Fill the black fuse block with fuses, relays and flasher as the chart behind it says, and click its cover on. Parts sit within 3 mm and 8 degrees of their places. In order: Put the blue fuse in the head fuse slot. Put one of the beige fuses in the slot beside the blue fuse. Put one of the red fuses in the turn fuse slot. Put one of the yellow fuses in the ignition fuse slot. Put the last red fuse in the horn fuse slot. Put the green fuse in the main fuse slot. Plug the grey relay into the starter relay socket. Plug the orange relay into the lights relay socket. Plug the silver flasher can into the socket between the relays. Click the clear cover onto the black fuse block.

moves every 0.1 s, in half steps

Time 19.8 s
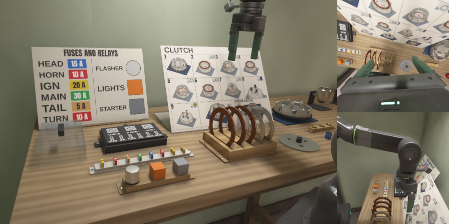C520 R561520433500600500578500563110e579433347

R500498497500500500487
R489498488500502500500
R472500476500506500474
R451502457500508500500
R433504440500508500461
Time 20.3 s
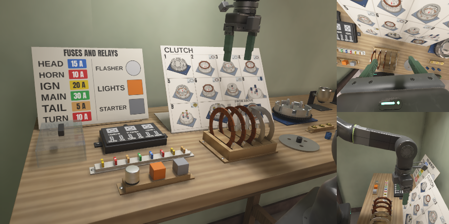C520 R553521426500600500580500559078e579433344

R424504430500508500500
R422508428500508500487
R421514429500508500500
R419518430500508503486
R421522429500508503500
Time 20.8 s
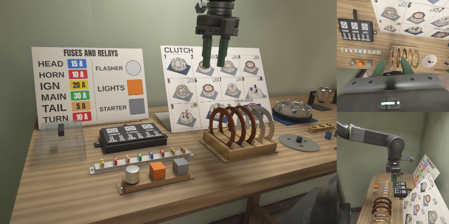C520 R531525407500600500585500553044e578432335

R422526431498508501487
R423532432500508500500
R424540434500508500487
R428548436498508501500
R431556439498508501500
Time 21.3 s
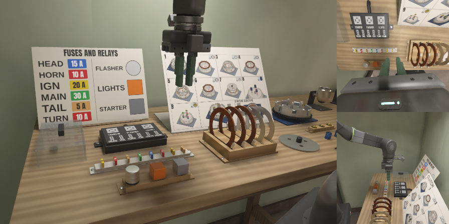C520 R511535389501600500589499546018e572432335

R437564445500508503500
R442570448500508503500
R452570458498510501500
R464566467500510500500
R476552478
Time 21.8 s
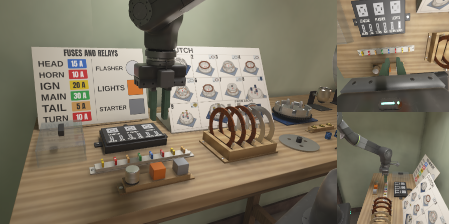C520 R497554377501600500592499539018e557436337

R487536485
R494520492
hold
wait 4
R503498500
hold
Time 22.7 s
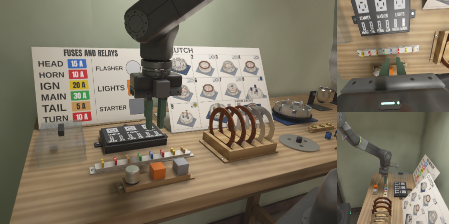C520 R496557376500600500592500539018e553437337

hold
R503502500
R500518500
R497536500
R494558499
R494572499
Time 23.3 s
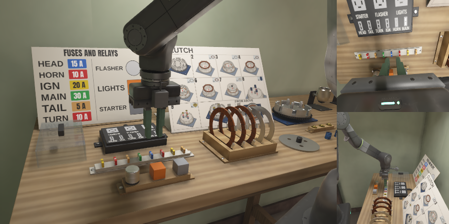C520 R495565376500600500592499539018e548440339

R497564500
R500546500
R502526499
R502512499
hold
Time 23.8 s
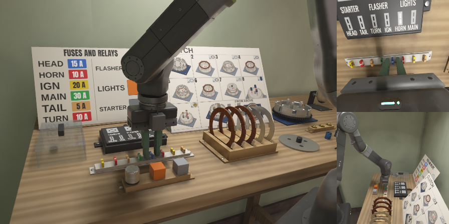C520 R494577376501600500592499539018e539444342

hold
R503498500498500501482
hold
hold
hold
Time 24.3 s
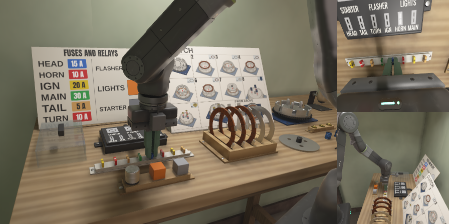C520 R494577376500600500592500539004e539444342

hold
hold
R503496500
R503478500
R497458502
R472448516
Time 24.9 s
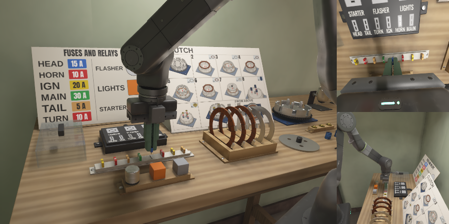C520 R493571377500600500592500539004e542443341

R442448533
R419468545
R409490549
R417504546
R431508538
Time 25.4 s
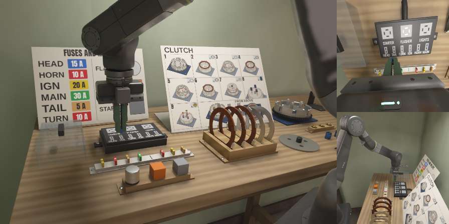C520 R471566388501600499592500539004e532449347

R456514525
R478518511
R495510504
R500502500
hold
hold
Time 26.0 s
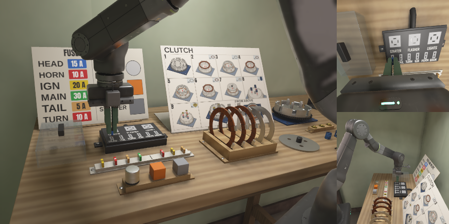C520 R466569391500600500592500539004e527454349

R503504500
R503510500
R502518499
R502522499
R503530500
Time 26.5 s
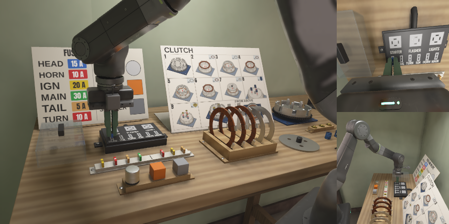C520 R466571391500600500592500539004e525455350

R503540500
R503524500
R503502500
R503500500
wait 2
R503500500500500500512
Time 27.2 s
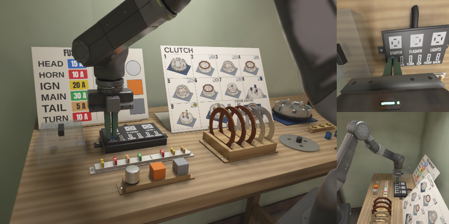C520 R466573391500600500592500539004e525455350

hold
hold
hold
hold
hold
R505486494
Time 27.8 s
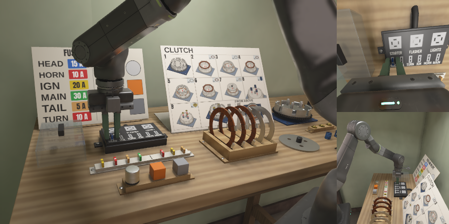C520 R466573391500600500592500539016e525455350

R511468487
R527464465500500500503
R548476433
R559494417
R554506425
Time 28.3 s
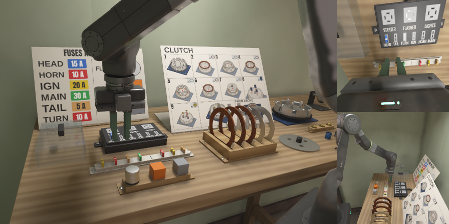C520 R476567376500600500592500539019e534447342

R540516446500500500500
R524522468
R512518486
R505508496
hold
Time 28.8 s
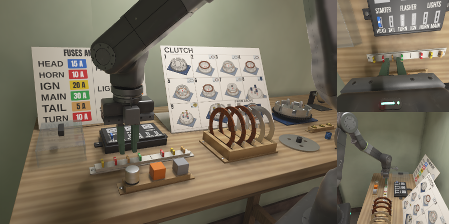C520 R480571370500600500592500539019e536446338

hold
R503514498
R502528496
R502524499
R502514499
hold
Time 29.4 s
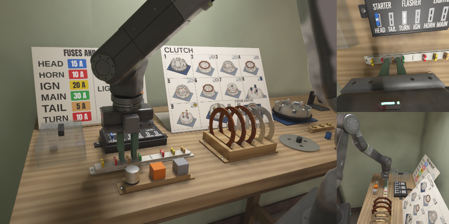C520 R480576370500600500592500539019e533448339

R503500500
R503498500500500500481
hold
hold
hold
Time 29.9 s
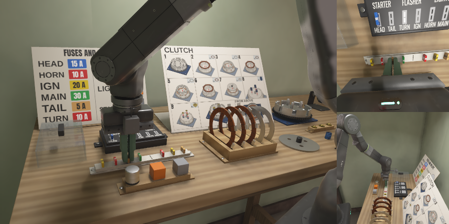C520 R480577370500600500592500539004e532448339

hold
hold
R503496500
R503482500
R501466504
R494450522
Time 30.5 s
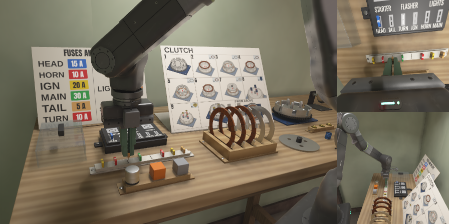C520 R480572371500600500592500539005e535446339

R484446546
R478464568
R473486582
R474502576
R482508560
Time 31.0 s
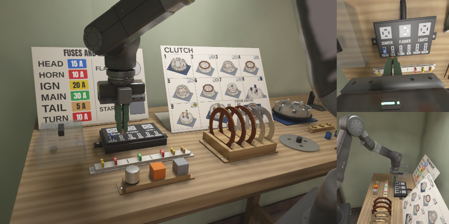C520 R473566389501600499592500539004e533449347

R490514537
R496516518
R500510507
hold
hold
R502498499
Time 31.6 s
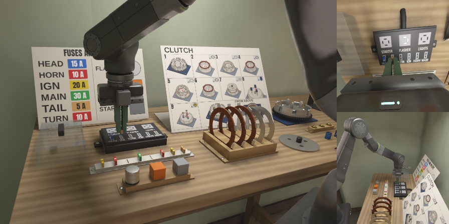C520 R472569393500600500592500539004e530452350

hold
hold
R502504499
R503510498
R503518498
R502522499
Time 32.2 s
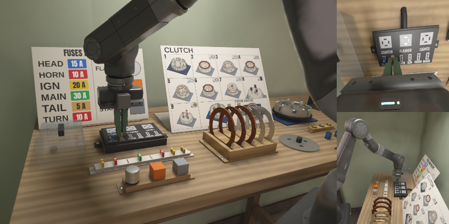C520 R472571393500600500592500539004e529453350

R502532499
R502540499
R502520499
R502504499
R502500499
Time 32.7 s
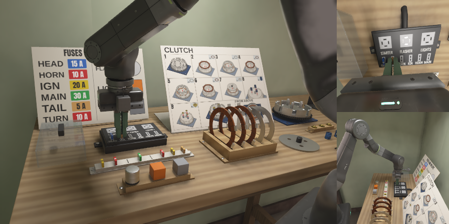C520 R472572393500600500592500539004e528453351

hold
hold
R502500499498500501512
hold
R502500499500500500500
hold
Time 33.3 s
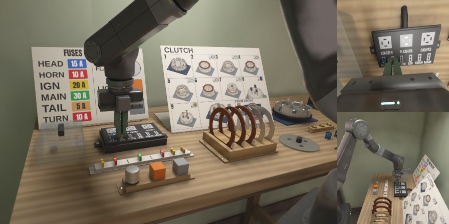C520 R472572393500600500592500539012e528453351

hold
hold
R503488498
R504472495
R504466475
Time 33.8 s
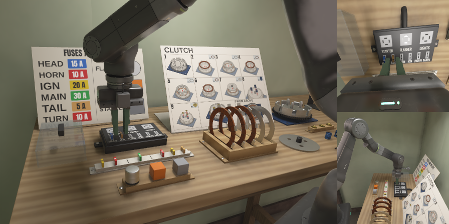C520 R472569392500600500592500539016e529452350

R506476441500500500503
R507488418
R506494414
R506504424
R505512439
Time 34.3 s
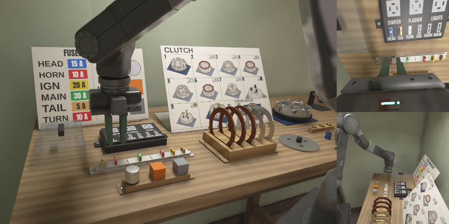C520 R473568371500600500592499539019e533447339

R505518456
R505518476
R503514490
hold
hold
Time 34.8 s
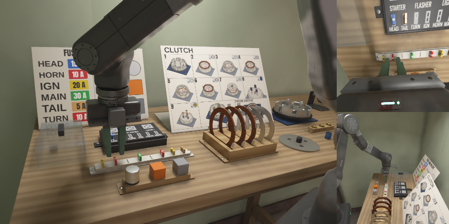C520 R473571367500600500592500539019e532448337

hold
R503514500
R503528500
R503526500
R501514502
hold
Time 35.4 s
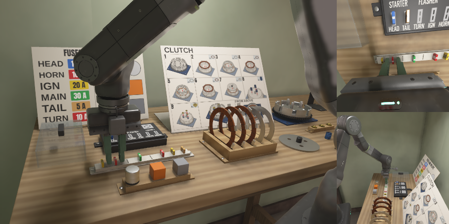C520 R473577367501600500592499539019e529450338

R503500500
R503498500501500502481
hold
R502498499
hold
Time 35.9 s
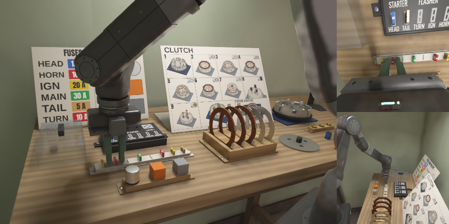C520 R473577367500600501592500539008e529450338

hold
hold
R503496500
R503480500
R504462505
R508448531
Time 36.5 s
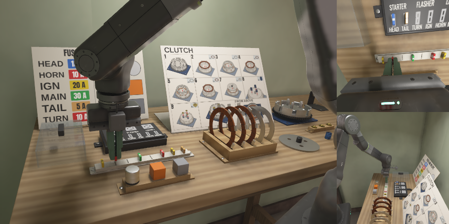C520 R473573367500600501592500539004e531448337

R512446561
R517466584
R517488594
R515502588
R513508572500500500500
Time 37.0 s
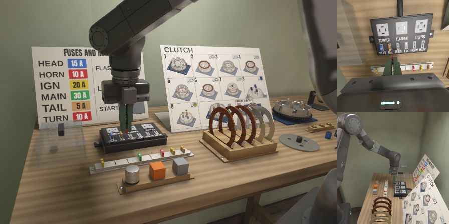C520 R477566389500600500592500539004e535448347

R510514547
R508516524
R506512508
hold
hold
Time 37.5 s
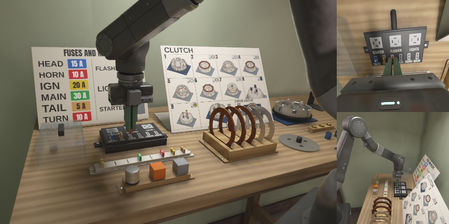C520 R478569396500600500592500539004e533450351

hold
hold
R500498500
R499498498
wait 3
R503504500
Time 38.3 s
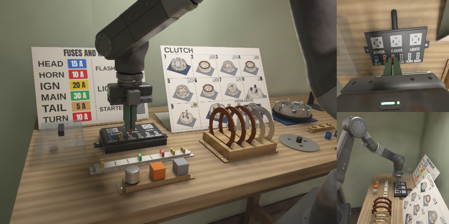C520 R478569396500600500592500539004e533450351

R503510500
R503516500
R503522498
R503530498
R502538499
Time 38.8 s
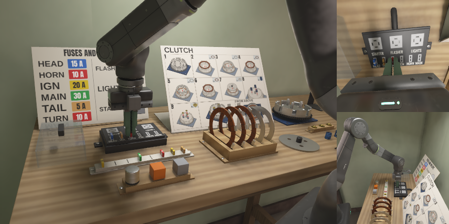C520 R478572396499600501592500539004e531452352

R502518499
R502504499
R502500499
hold
hold
R502500499500500500512
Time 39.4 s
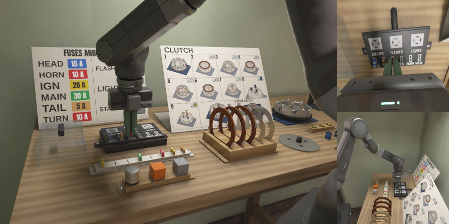C520 R478572396500600500592500539004e531452352

hold
hold
hold
R506488498
R512470493
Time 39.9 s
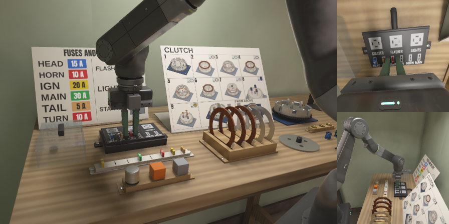C520 R478571395500600500592500539016e532451352

R535466484
R566476469500500500503
R589488459
R596496455
R588502461
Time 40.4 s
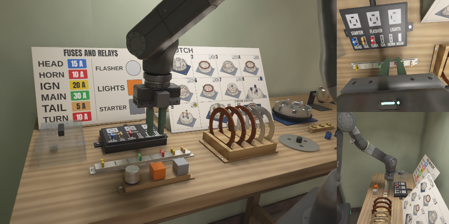C520 R498567386500600501592500539019e546442345

R572510467
R552518477
R531520485
R514516492
R505508496
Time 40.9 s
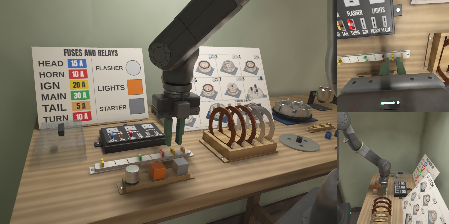C520 R508571381500600500592500539019e550439343

hold
hold
R501516502
R501530502
R500526500
R502514499
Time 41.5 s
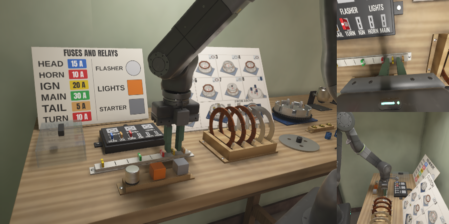C520 R508576382500600500592500539019e546441345

R502506499
hold
hold
R503498500500500500481
hold
hold
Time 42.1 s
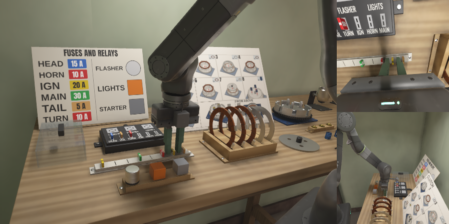C520 R508577382500600500592500539015e546442345

hold
hold
hold
R502496499
R502480499
R497462502
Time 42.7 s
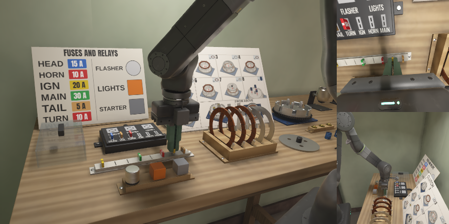C520 R508574382500600500592500539004e547441344

R476450518
R452448535
R431466548
R421488555
R426504552
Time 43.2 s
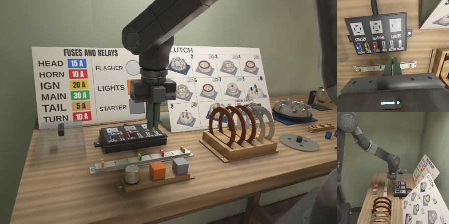C520 R491565393501600500592499539004e544443347

R442508543
R463514527
R482516513
R495512504
R500502500
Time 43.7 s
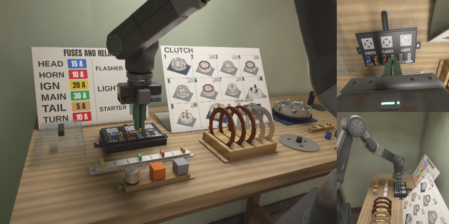C520 R484569398500600500592500539004e536449352

hold
hold
R502506499
R503512500
R501518502
R502522499
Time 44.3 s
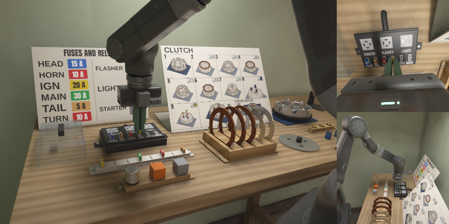C520 R484571398500600500592500539004e535450353

R502532499
R502536499
R502518499
R502506499
R502502499
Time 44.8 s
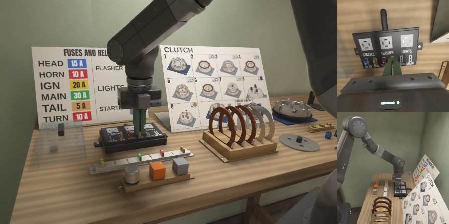C520 R484572398500600501592500539004e534450353

hold
hold
R502502499498500501512
hold
hold
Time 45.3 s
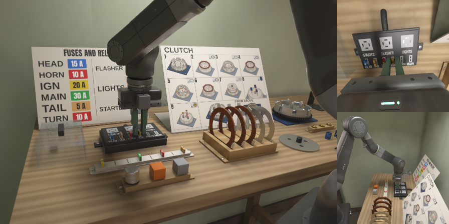C520 R484573398500600500592500539016e534450353

hold
R503488498
R506472495
R520466480
R540476456
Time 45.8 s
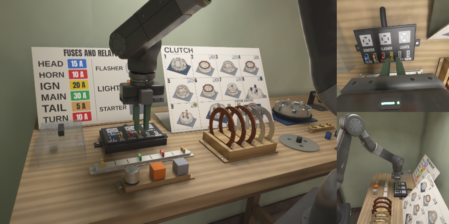C520 R487568395500600500592500539016e537447351

R552486439500500500503
R557496436
R552504442
R543512454
R531518468
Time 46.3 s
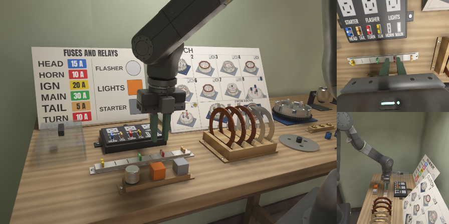C520 R500569380500600500592500539019e547441342

R517520480
R508514491
hold
hold
hold
R502516499
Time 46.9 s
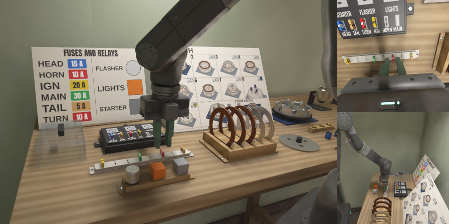C520 R501571379500600500592500539019e547441342

R502530499
R500526500
R500514500
R503506500
hold
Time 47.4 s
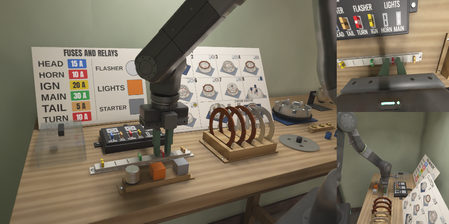C520 R501577379500600500592500539019e542443344

hold
R502498499500500500481
hold
hold
hold
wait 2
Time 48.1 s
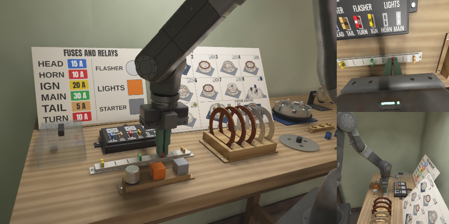C520 R501577379500600500592500539004e542443344

R502496499
R502482499
R500466503
R491452522
R482448543
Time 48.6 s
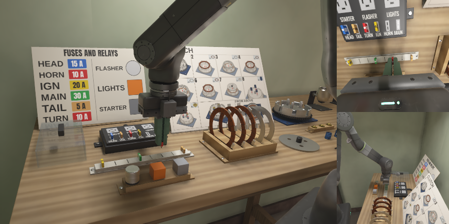C520 R499569382500600500592500539004e546441343

R471462566
R462486577
R463502572
R473510557
R486514535
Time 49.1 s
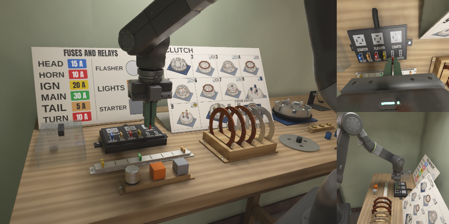C520 R491567400500600499592500539004e541446351

R495516516
R499510506
hold
hold
hold
R502504499
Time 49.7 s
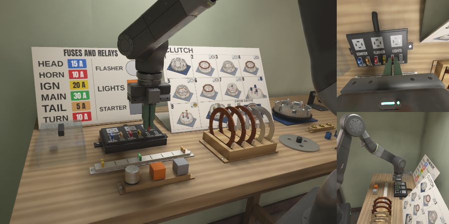C520 R490569401500600500592500539004e539447353

R500510500
R502518499
R502522499
R502532499
R502540499
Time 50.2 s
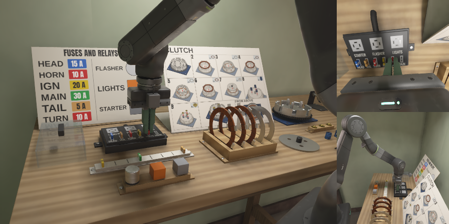C520 R490572401500600500592500539004e537449355

R502520499
R502504499
R502500499
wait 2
R502500499500500500512
hold
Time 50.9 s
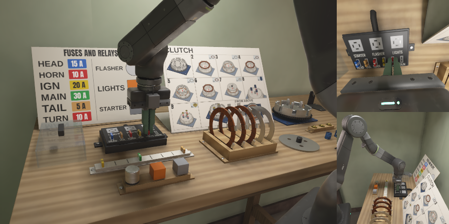C520 R490572401500600500592500539004e537449354

hold
hold
hold
hold
R503488498
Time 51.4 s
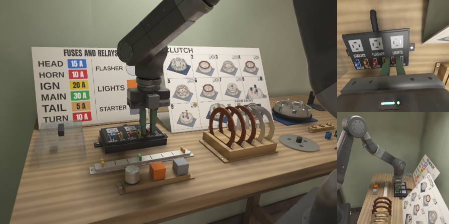C520 R490572401500600500592500539016e537449355

R502472493
R499466471
R495476436500500500503
R493488413
R493496409
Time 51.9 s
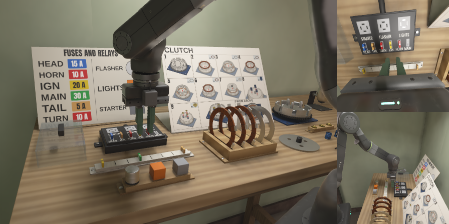C520 R489567386500600500592500539019e541444346

R494504418
R496512434
R499518454
R498520474
R501514487
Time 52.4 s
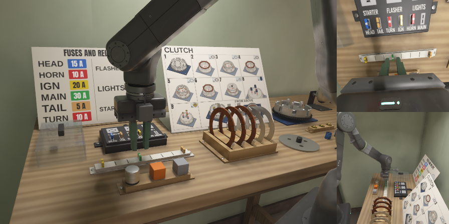C520 R487571373500600500592500539019e540444339

R502506496
hold
hold
hold
R503514500
R503528500
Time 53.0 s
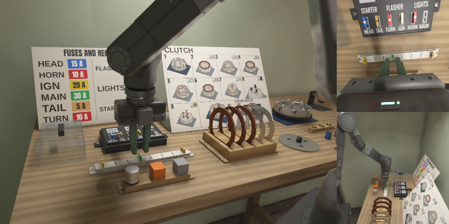C520 R487574373500600500592500539019e539444340

R501526502
R500514500
R502506499
hold
R503498500
R503498500500500500481
hold
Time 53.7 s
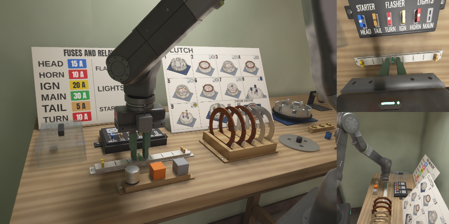C520 R487577373500600500592500539019e536446341

hold
hold
hold
hold
R502496499
R503478500
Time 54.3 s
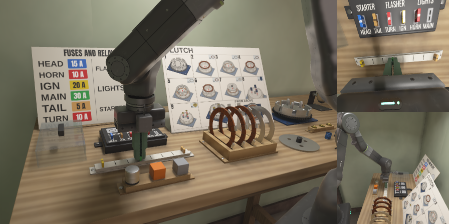C520 R487577373500600500592500539004e536446341

R505460506
R512448533
R520448565
R529466590
R532488601
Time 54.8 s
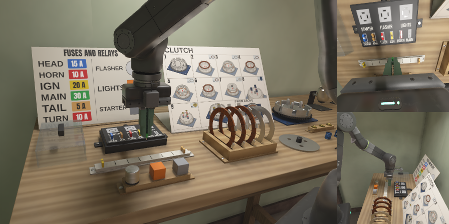C520 R491565385500600500592500539004e544443344

R529502593
R523508575
R515516548
R509518526
R504512509
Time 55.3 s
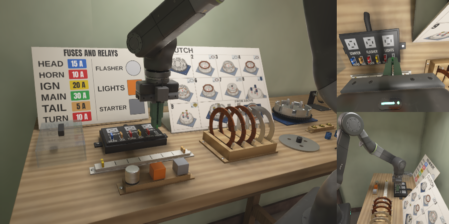C520 R496568403500600500592500539004e542446354

hold
hold
R502498499
hold
R502504499
R502510499
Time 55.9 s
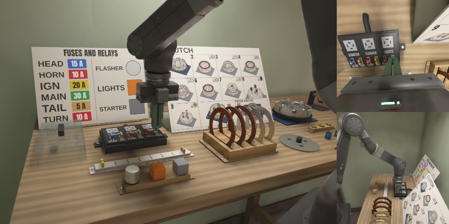C520 R496569404500600500592500539004e541446355

R502518499
R503524500
R502530499
R502540499
R502518499
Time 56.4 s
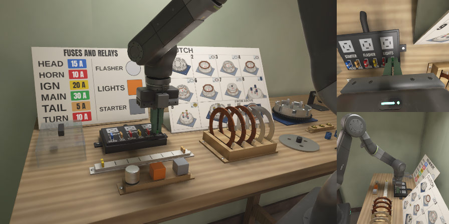C520 R496572403500600500592500539004e539448356

R502504499
R502500499
hold
hold
R502500499500500500512
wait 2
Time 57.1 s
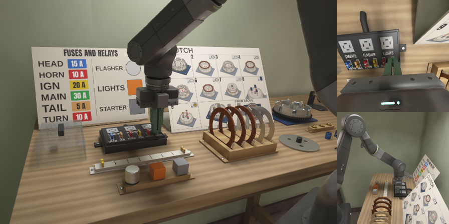C520 R496572403500600500592500539004e540448356

hold
hold
hold
R503486498
R504466492
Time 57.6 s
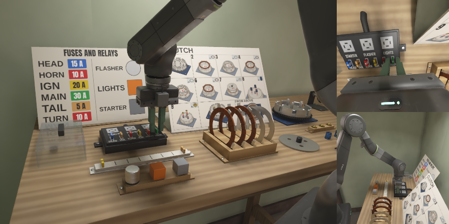C520 R496571403500600500592500539016e540447355

R512458469500500500528
R526468434
R535482410
R538492400
R538498400
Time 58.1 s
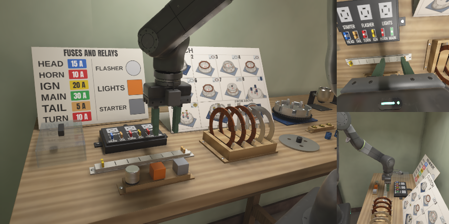C520 R503565383500600501592499539044e551439343

R538500403
R535500410
R531502420498500501500
R522506442
R516510464
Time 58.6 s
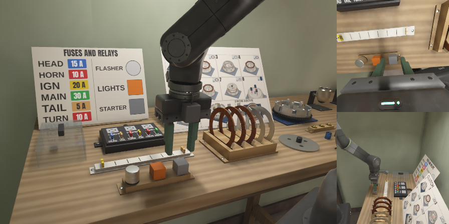C520 R511566362500600501592500539044e560435332

R509510481
R504504492
hold
hold
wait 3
R501502502
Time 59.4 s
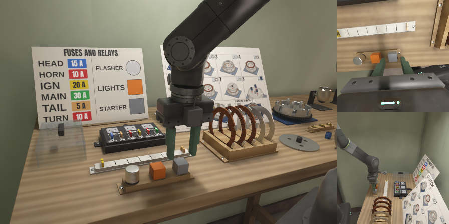C520 R512567360500600500592500539044e560435331

hold
R500500500
hold
hold
R503522500
R503540500
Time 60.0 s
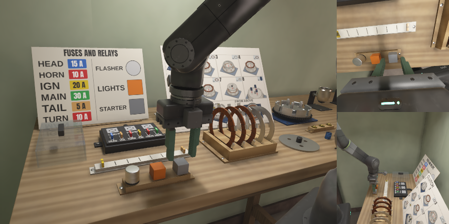C520 R512569360500600500592500539044e558435332

R500534500
R500518500
hold
hold
R500500500500500500460
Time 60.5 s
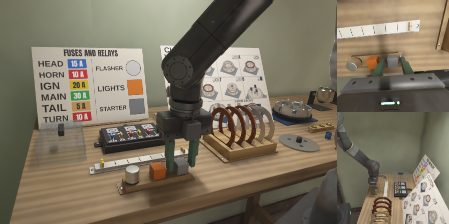C520 R512574360500600500592500539044e553437333

R500500500500500500460
R502498499500500500460
R503498500
hold
R501500502500500500473
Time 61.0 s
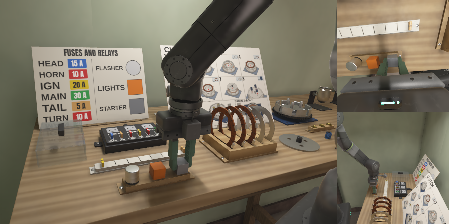C520 R512574360500600500592500539027e553437333

R500496500
R502480499
R500460503
R483440517
R462434536
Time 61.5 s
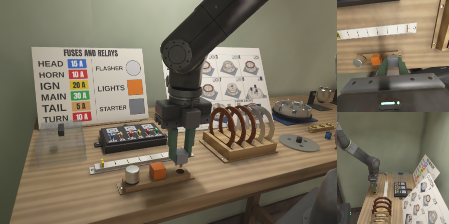C520 R510566362500600500592500539027e559435332

R439456555
R425484570
R417498576
R417500576
R418500575
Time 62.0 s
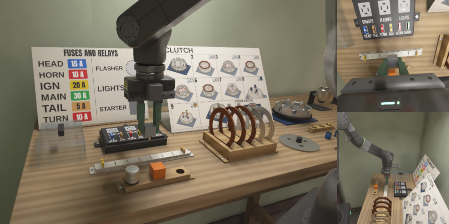C520 R490560380501600500592500539027e547441341

R418498575
R420498574
R423500571
R433510561
R448520548
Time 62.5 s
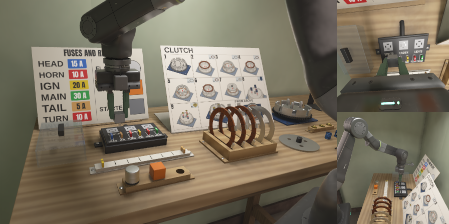C520 R468561400501600500592499539027e530453352

R470524530
R487524512
R498514501
hold
hold
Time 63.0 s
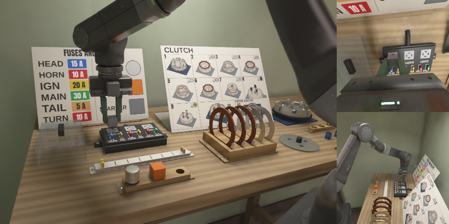C520 R463566404500600500592500539027e525457355

R503498500
hold
hold
hold
R504498499
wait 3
R502504499
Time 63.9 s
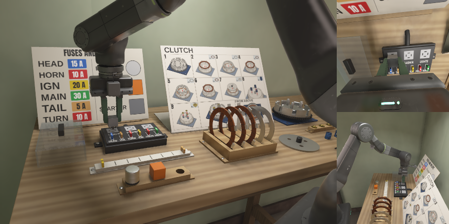C520 R464566404500600500592500539027e525457356

R502510499
R502518499
R502520499
R503518500
hold
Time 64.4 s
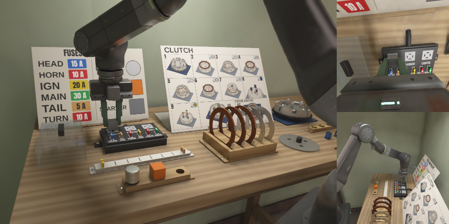C520 R464569404500600500592500539027e524458356

R503514500
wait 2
R503528500
R503540500
R503540500
hold
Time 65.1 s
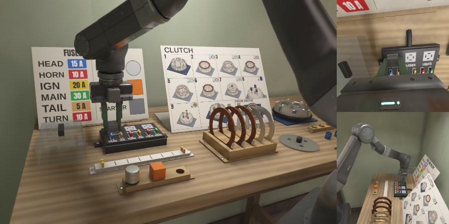C520 R464571404500600500592500539027e523459357

R503518500
R503506500
R503502500
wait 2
R503502500500500500513
hold
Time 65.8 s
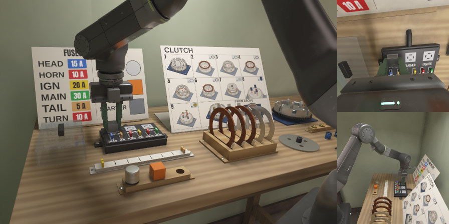C520 R464571404500600500592500539027e523459356

hold
hold
hold
hold
R503484498
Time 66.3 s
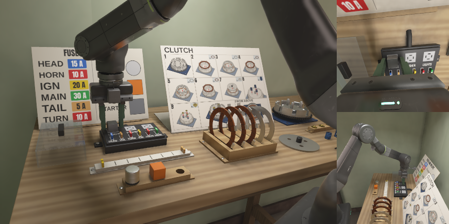C520 R464571404500600500592500539040e523459356

R506462495
R521456475500500500504
R545470440
R560486416
R568494410
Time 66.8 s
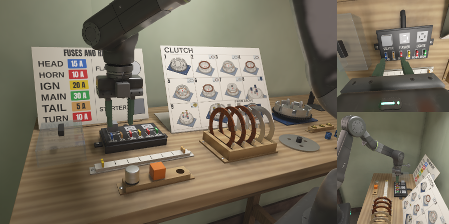C520 R474563390500600500592500539044e532450348

R568498410
R567498409
R567498409
R568500410
R563502417
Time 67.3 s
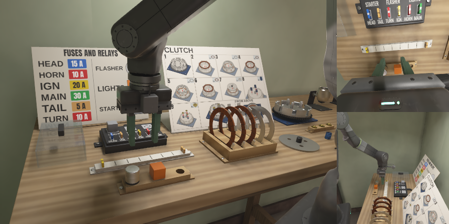C520 R492564365500600501592500539044e547439335

R554506428
R538510447
R524516468
R514516485
hold
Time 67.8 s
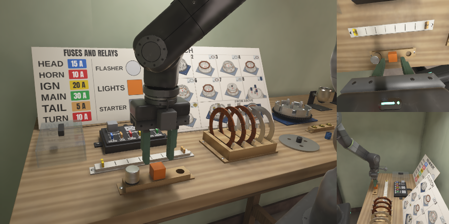C520 R499567355500600500592500539044e553437330

hold
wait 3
R500500500
hold
hold
hold
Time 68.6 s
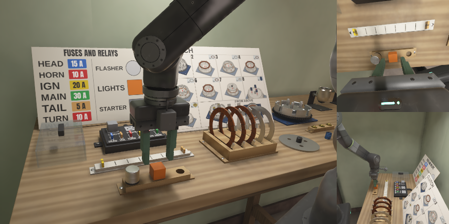C520 R499567355500600500592500539044e553437330

R503522500
R503542500
R501534502
R501516502
R503506500
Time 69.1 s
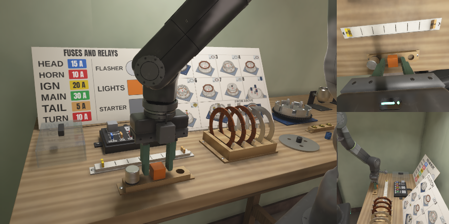C520 R499574355500600500592500539044e547439331

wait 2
R502498499500500500460
R502498499500500500460
R503500500500500500460
R501500502
hold
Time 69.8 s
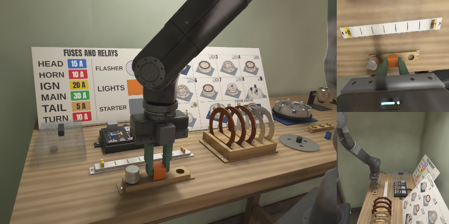C520 R499574355500600500592500539027e546440331

R502498499500500500473
R503496500
R503480500
R501462504
R498442521
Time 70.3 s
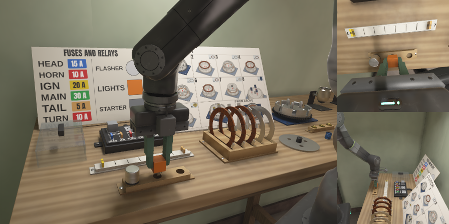C520 R499568356500600500592500539027e550438330

R493434545
R489454573
R484480596
R481494606
R484498606
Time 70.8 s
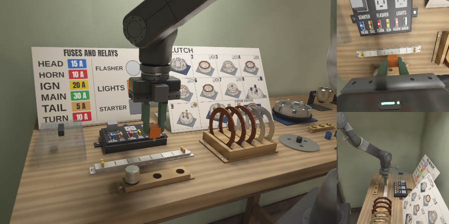C520 R495560379500600499592500539027e551438338

R484500606
R482500605
R482500605
R484502601
R487510584
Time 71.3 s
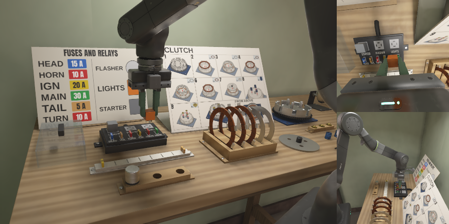C520 R490561407500600500592500539027e542445353

R492520563
R496524535
R499524516
R500514503
hold
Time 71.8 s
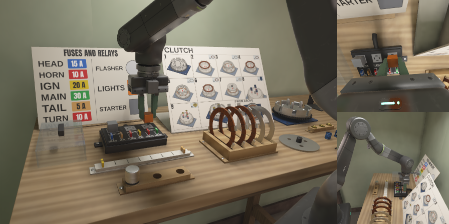C520 R488566414500600500592500539027e537451360

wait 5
R503498498
hold
hold
hold
R502504499
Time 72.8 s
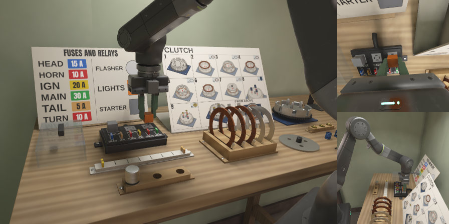C520 R489566414500600500592500539027e538450360

R502512499
R502518499
R502522499
R502516499
R502512499
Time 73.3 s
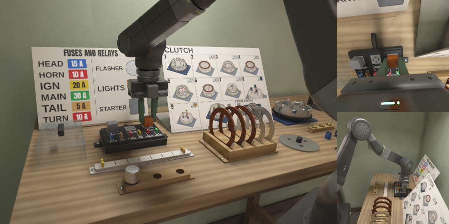C520 R488569414500600500592500539027e536452361

hold
hold
R502526499
R502538499
R502536499
hold
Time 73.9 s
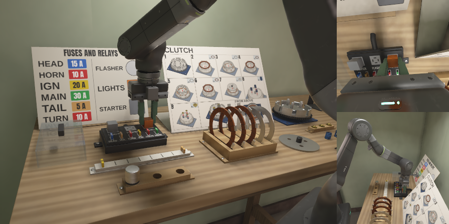C520 R488571414500600501592500539027e535452362

R503518498
R503504498
R503502498
hold
hold
R502502499500500500513
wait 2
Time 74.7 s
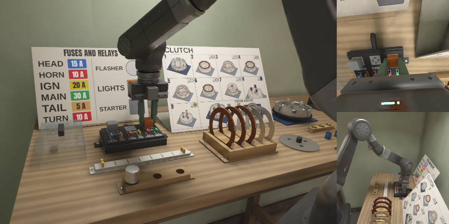C520 R488571414500600501592500539027e536452361

hold
hold
hold
R503484498
R503464498
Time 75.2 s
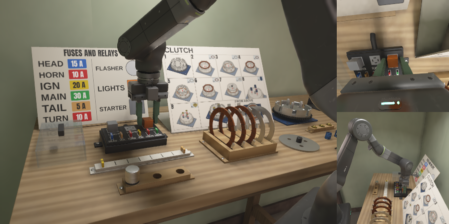C520 R489570414500600500592500539040e536452361

R499458476500500500506
R498470437
R498484410
R500494398
R499498397
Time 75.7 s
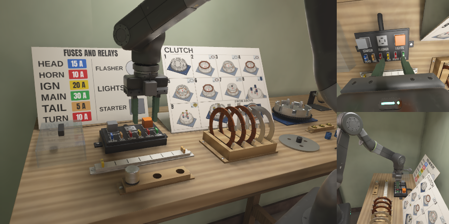C520 R488563397500600501592500539046e541445349

R499498397
R499498397
R499500397
R498500400
R499498401
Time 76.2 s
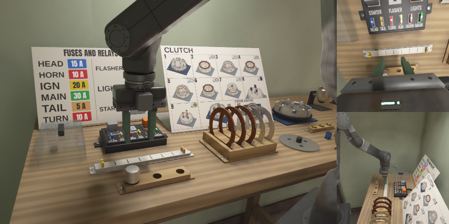C520 R487563368500600501592499539046e545441336

R498500410
R499504424
R501508444
R501512464
R501510482
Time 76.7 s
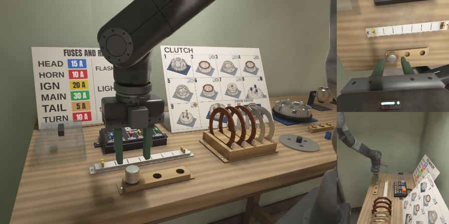C520 R486565350500600501592500539046e546439328

R501504494
R502500499
hold
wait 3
R502500503
hold
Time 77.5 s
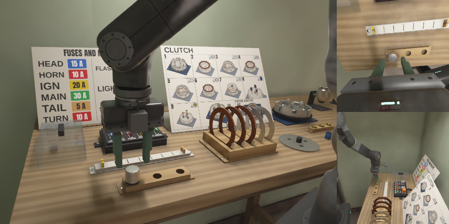C520 R486566349500600500592500539046e546440328

hold
hold
R500520500
R500540500
R500534500
R503516500
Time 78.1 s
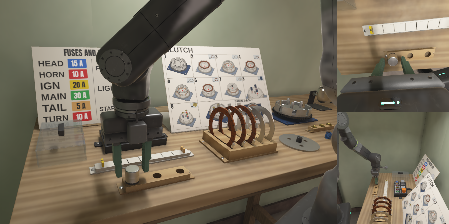C520 R486572349500600500592500539046e541442328

R503506500
R503502500
hold
R503498500500500500460
R503498500500500500460
R503498500500500500460
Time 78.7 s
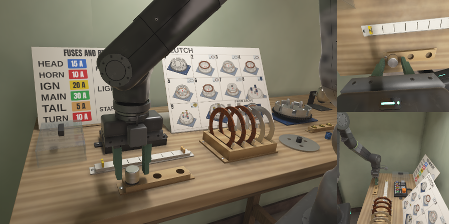C520 R486573349500600500592500539037e540442328

hold
R500500500498500501472
hold
R503496500
R503480500
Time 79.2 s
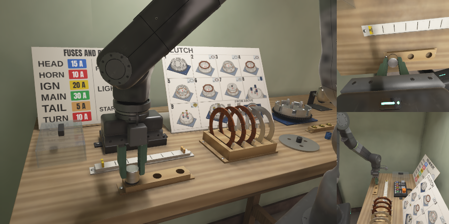C520 R486572349500600500592500539027e540442328

R502462503
R499442523
R494434546
R488452575
R485480598
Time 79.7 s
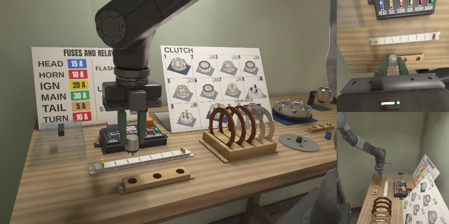C520 R484559362500600499592500539027e548439332

R484496606
R484498606
R485498605
R485498605
R484500603
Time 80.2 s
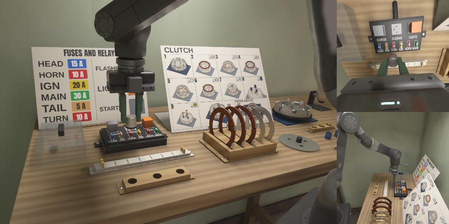C520 R479559391500600499592500539027e540445345

R484502601
R488510585
R492520563
R496524535
R499524516
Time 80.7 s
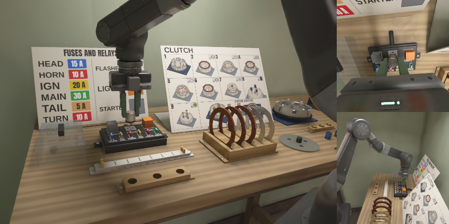C520 R476564409500600499592500539027e533452357

R501514504
hold
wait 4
R503498498
hold
hold
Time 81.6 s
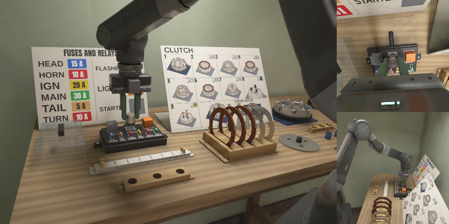C520 R476565409500600500592500539027e532453358

R502498499
hold
R502500499
R502506499
R502514499
R503522500
R503518500
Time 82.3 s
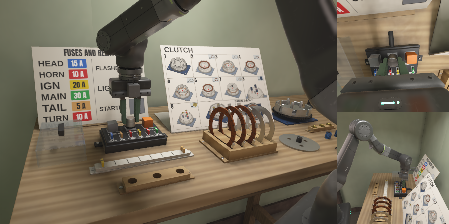C520 R476569409500600500592500539027e530454358

R502510499
R502504499
hold
hold
R502518499
R502530499
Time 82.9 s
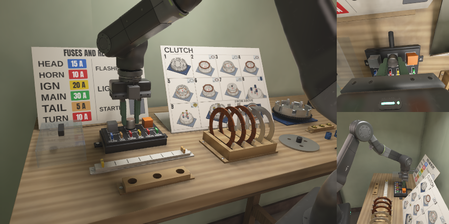C520 R476569409500600500592500539027e530455359

R502534499
R502532499
R502518499
R502502499
R502500499
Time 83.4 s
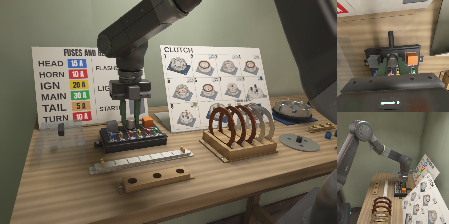C520 R476570409500600500592500539027e530455359

hold
hold
R502500499500500500515
hold
hold
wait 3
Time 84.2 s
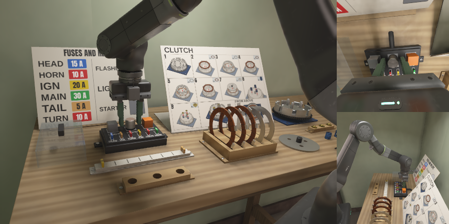C520 R476570409500600500592500539042e530455359

R502486499
R502464499
R491444494500500500494
R474432485
R450444472500502500500
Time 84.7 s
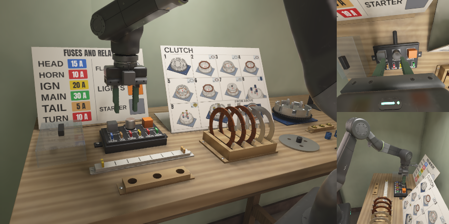C520 R472558407500600500592500539042e533452355

R427468462
R415488455
R412496455
R415498455
R415500455500502500500
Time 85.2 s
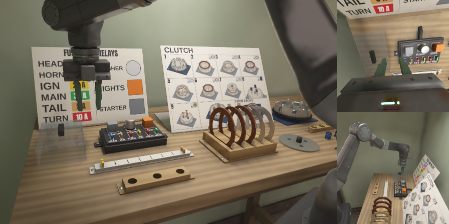C520 R448555395500600500592500538036e522458350

R423502460
R436504467
R453504477
R471508484
R486508491
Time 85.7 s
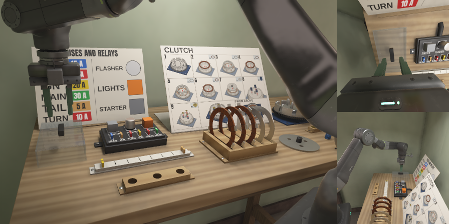C520 R434557388501600500593499538036e512467347

hold
hold
hold
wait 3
R504498502
hold
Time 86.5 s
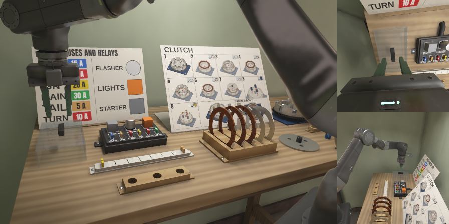C520 R433557388500600500593500538036e511467347

hold
hold
R503516498
R504536499
R503544500
R501538502
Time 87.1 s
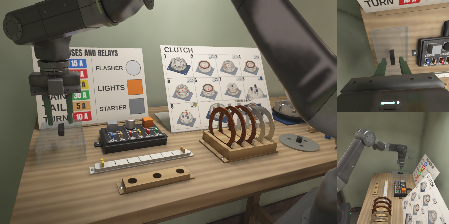C520 R434564388500600500593500538036e509469348

R503526500
R504512499
hold
hold
R502498499500500500464
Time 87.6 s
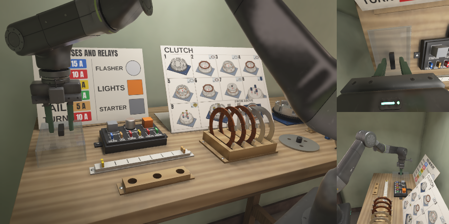C520 R434568388500600500593500538036e508470348

hold
R503498500
hold
hold
hold
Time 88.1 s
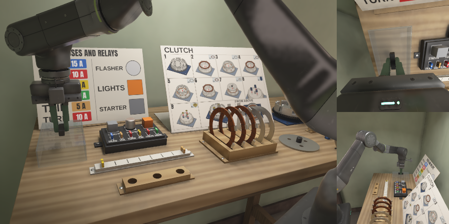C520 R434568388501600500593499538013e508471348

R502496499
R502490499
R503480500500502500500
R503470500500516500500
R503462500500530500500
R504454499500536500500
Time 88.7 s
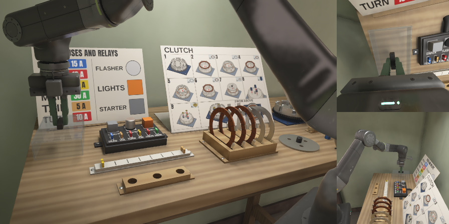C520 R434562388501600500596499526013e510469348

R508448501501536502500
R519448506501536502500
R532456509498536501500
R542470514498536501500
R551482515500538500500
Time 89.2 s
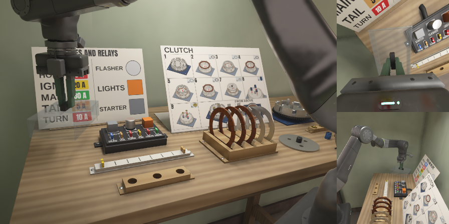C520 R440551390500600500600500492013e517461348

R553490515500538500500
R555494517500536500500
R555498517500536500500
R555498517500536500500
R555498517502536499500
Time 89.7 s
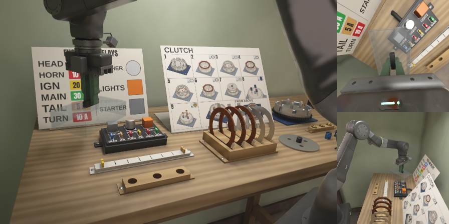C520 R454550394500600500591500457013e526454349

R555498517502536499500
R555498517500536500500
R555496517500536500500
R555496517500538500500
R553498515500538500500
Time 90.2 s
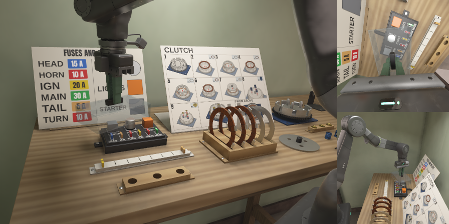C520 R468550399500600500570500429013e535449350

R552504517500536500500
R547508513500536500500
R534518510500536500500
R518526504500534500500
R507528502500520500500
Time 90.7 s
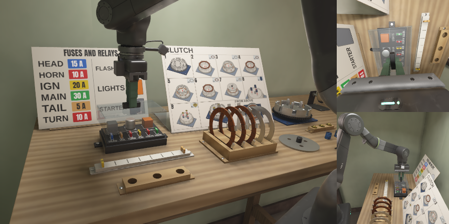C520 R478554403500600500542500409013e539447351

R504524499500506500500
R503516498
R502510499
hold
hold
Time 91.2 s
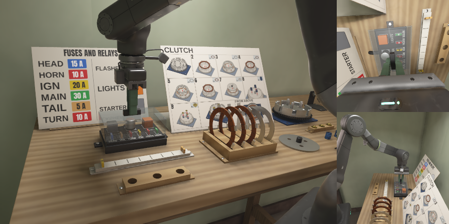C520 R478559403500600500539500408013e537448352

hold
hold
R502504496506500498500
R504508495512500499500
R504506499509500498500
R506502508
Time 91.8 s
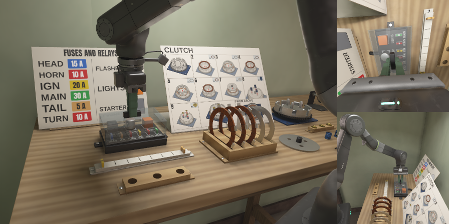C520 R478560402501600506539505408013e536448351

R505506511494500502500
R504508509490500503500
R504512505
R502518499
R500524497
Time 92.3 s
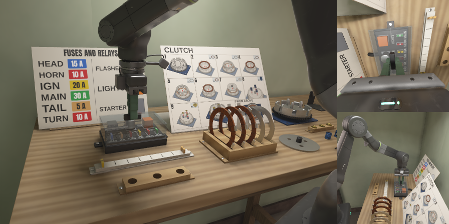C520 R479562403500600501539501408013e535449354

R502530499
R503532500
hold
hold
R503514500
R503498500
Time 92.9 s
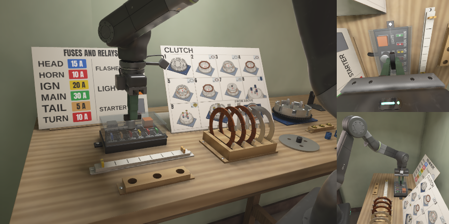C520 R479562403500600501539501408013e535450354

R503494500
hold
hold
R503494500498500501515
hold
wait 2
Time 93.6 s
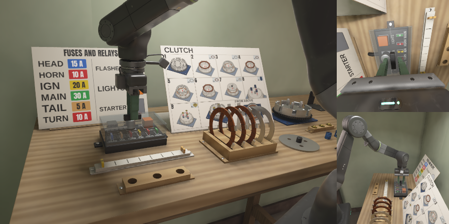C520 R479562403500600501539501408028e536449353

hold
R502500499
R503486498
R504462495
R507436485
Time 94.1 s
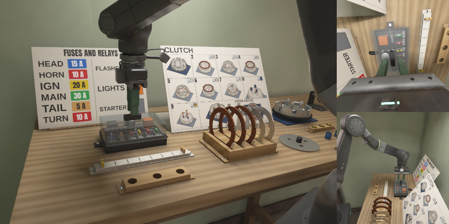C520 R479556402500600500539500408028e537448352

R515416469
R519420461
R518446460
R513474471499500498500
hold
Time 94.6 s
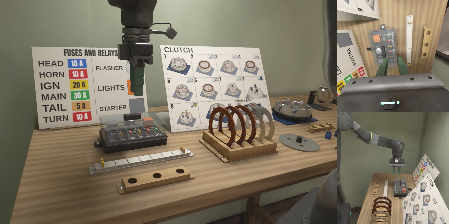C520 R482542394500600500539500408028e548441344

R503498498
hold
hold
hold
hold
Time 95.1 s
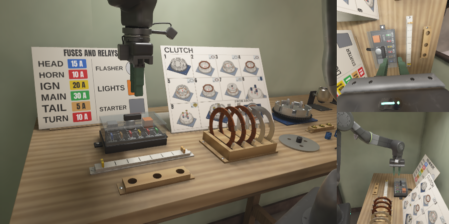C520 R482542394500600500539500408028e548441344

hold
hold
hold
hold
hold
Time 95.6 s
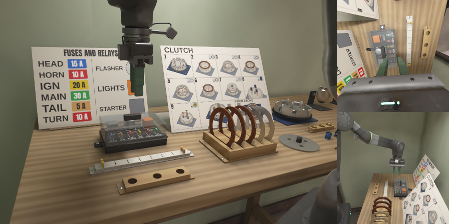C520 R482542394500600500539500408028e548441344

done
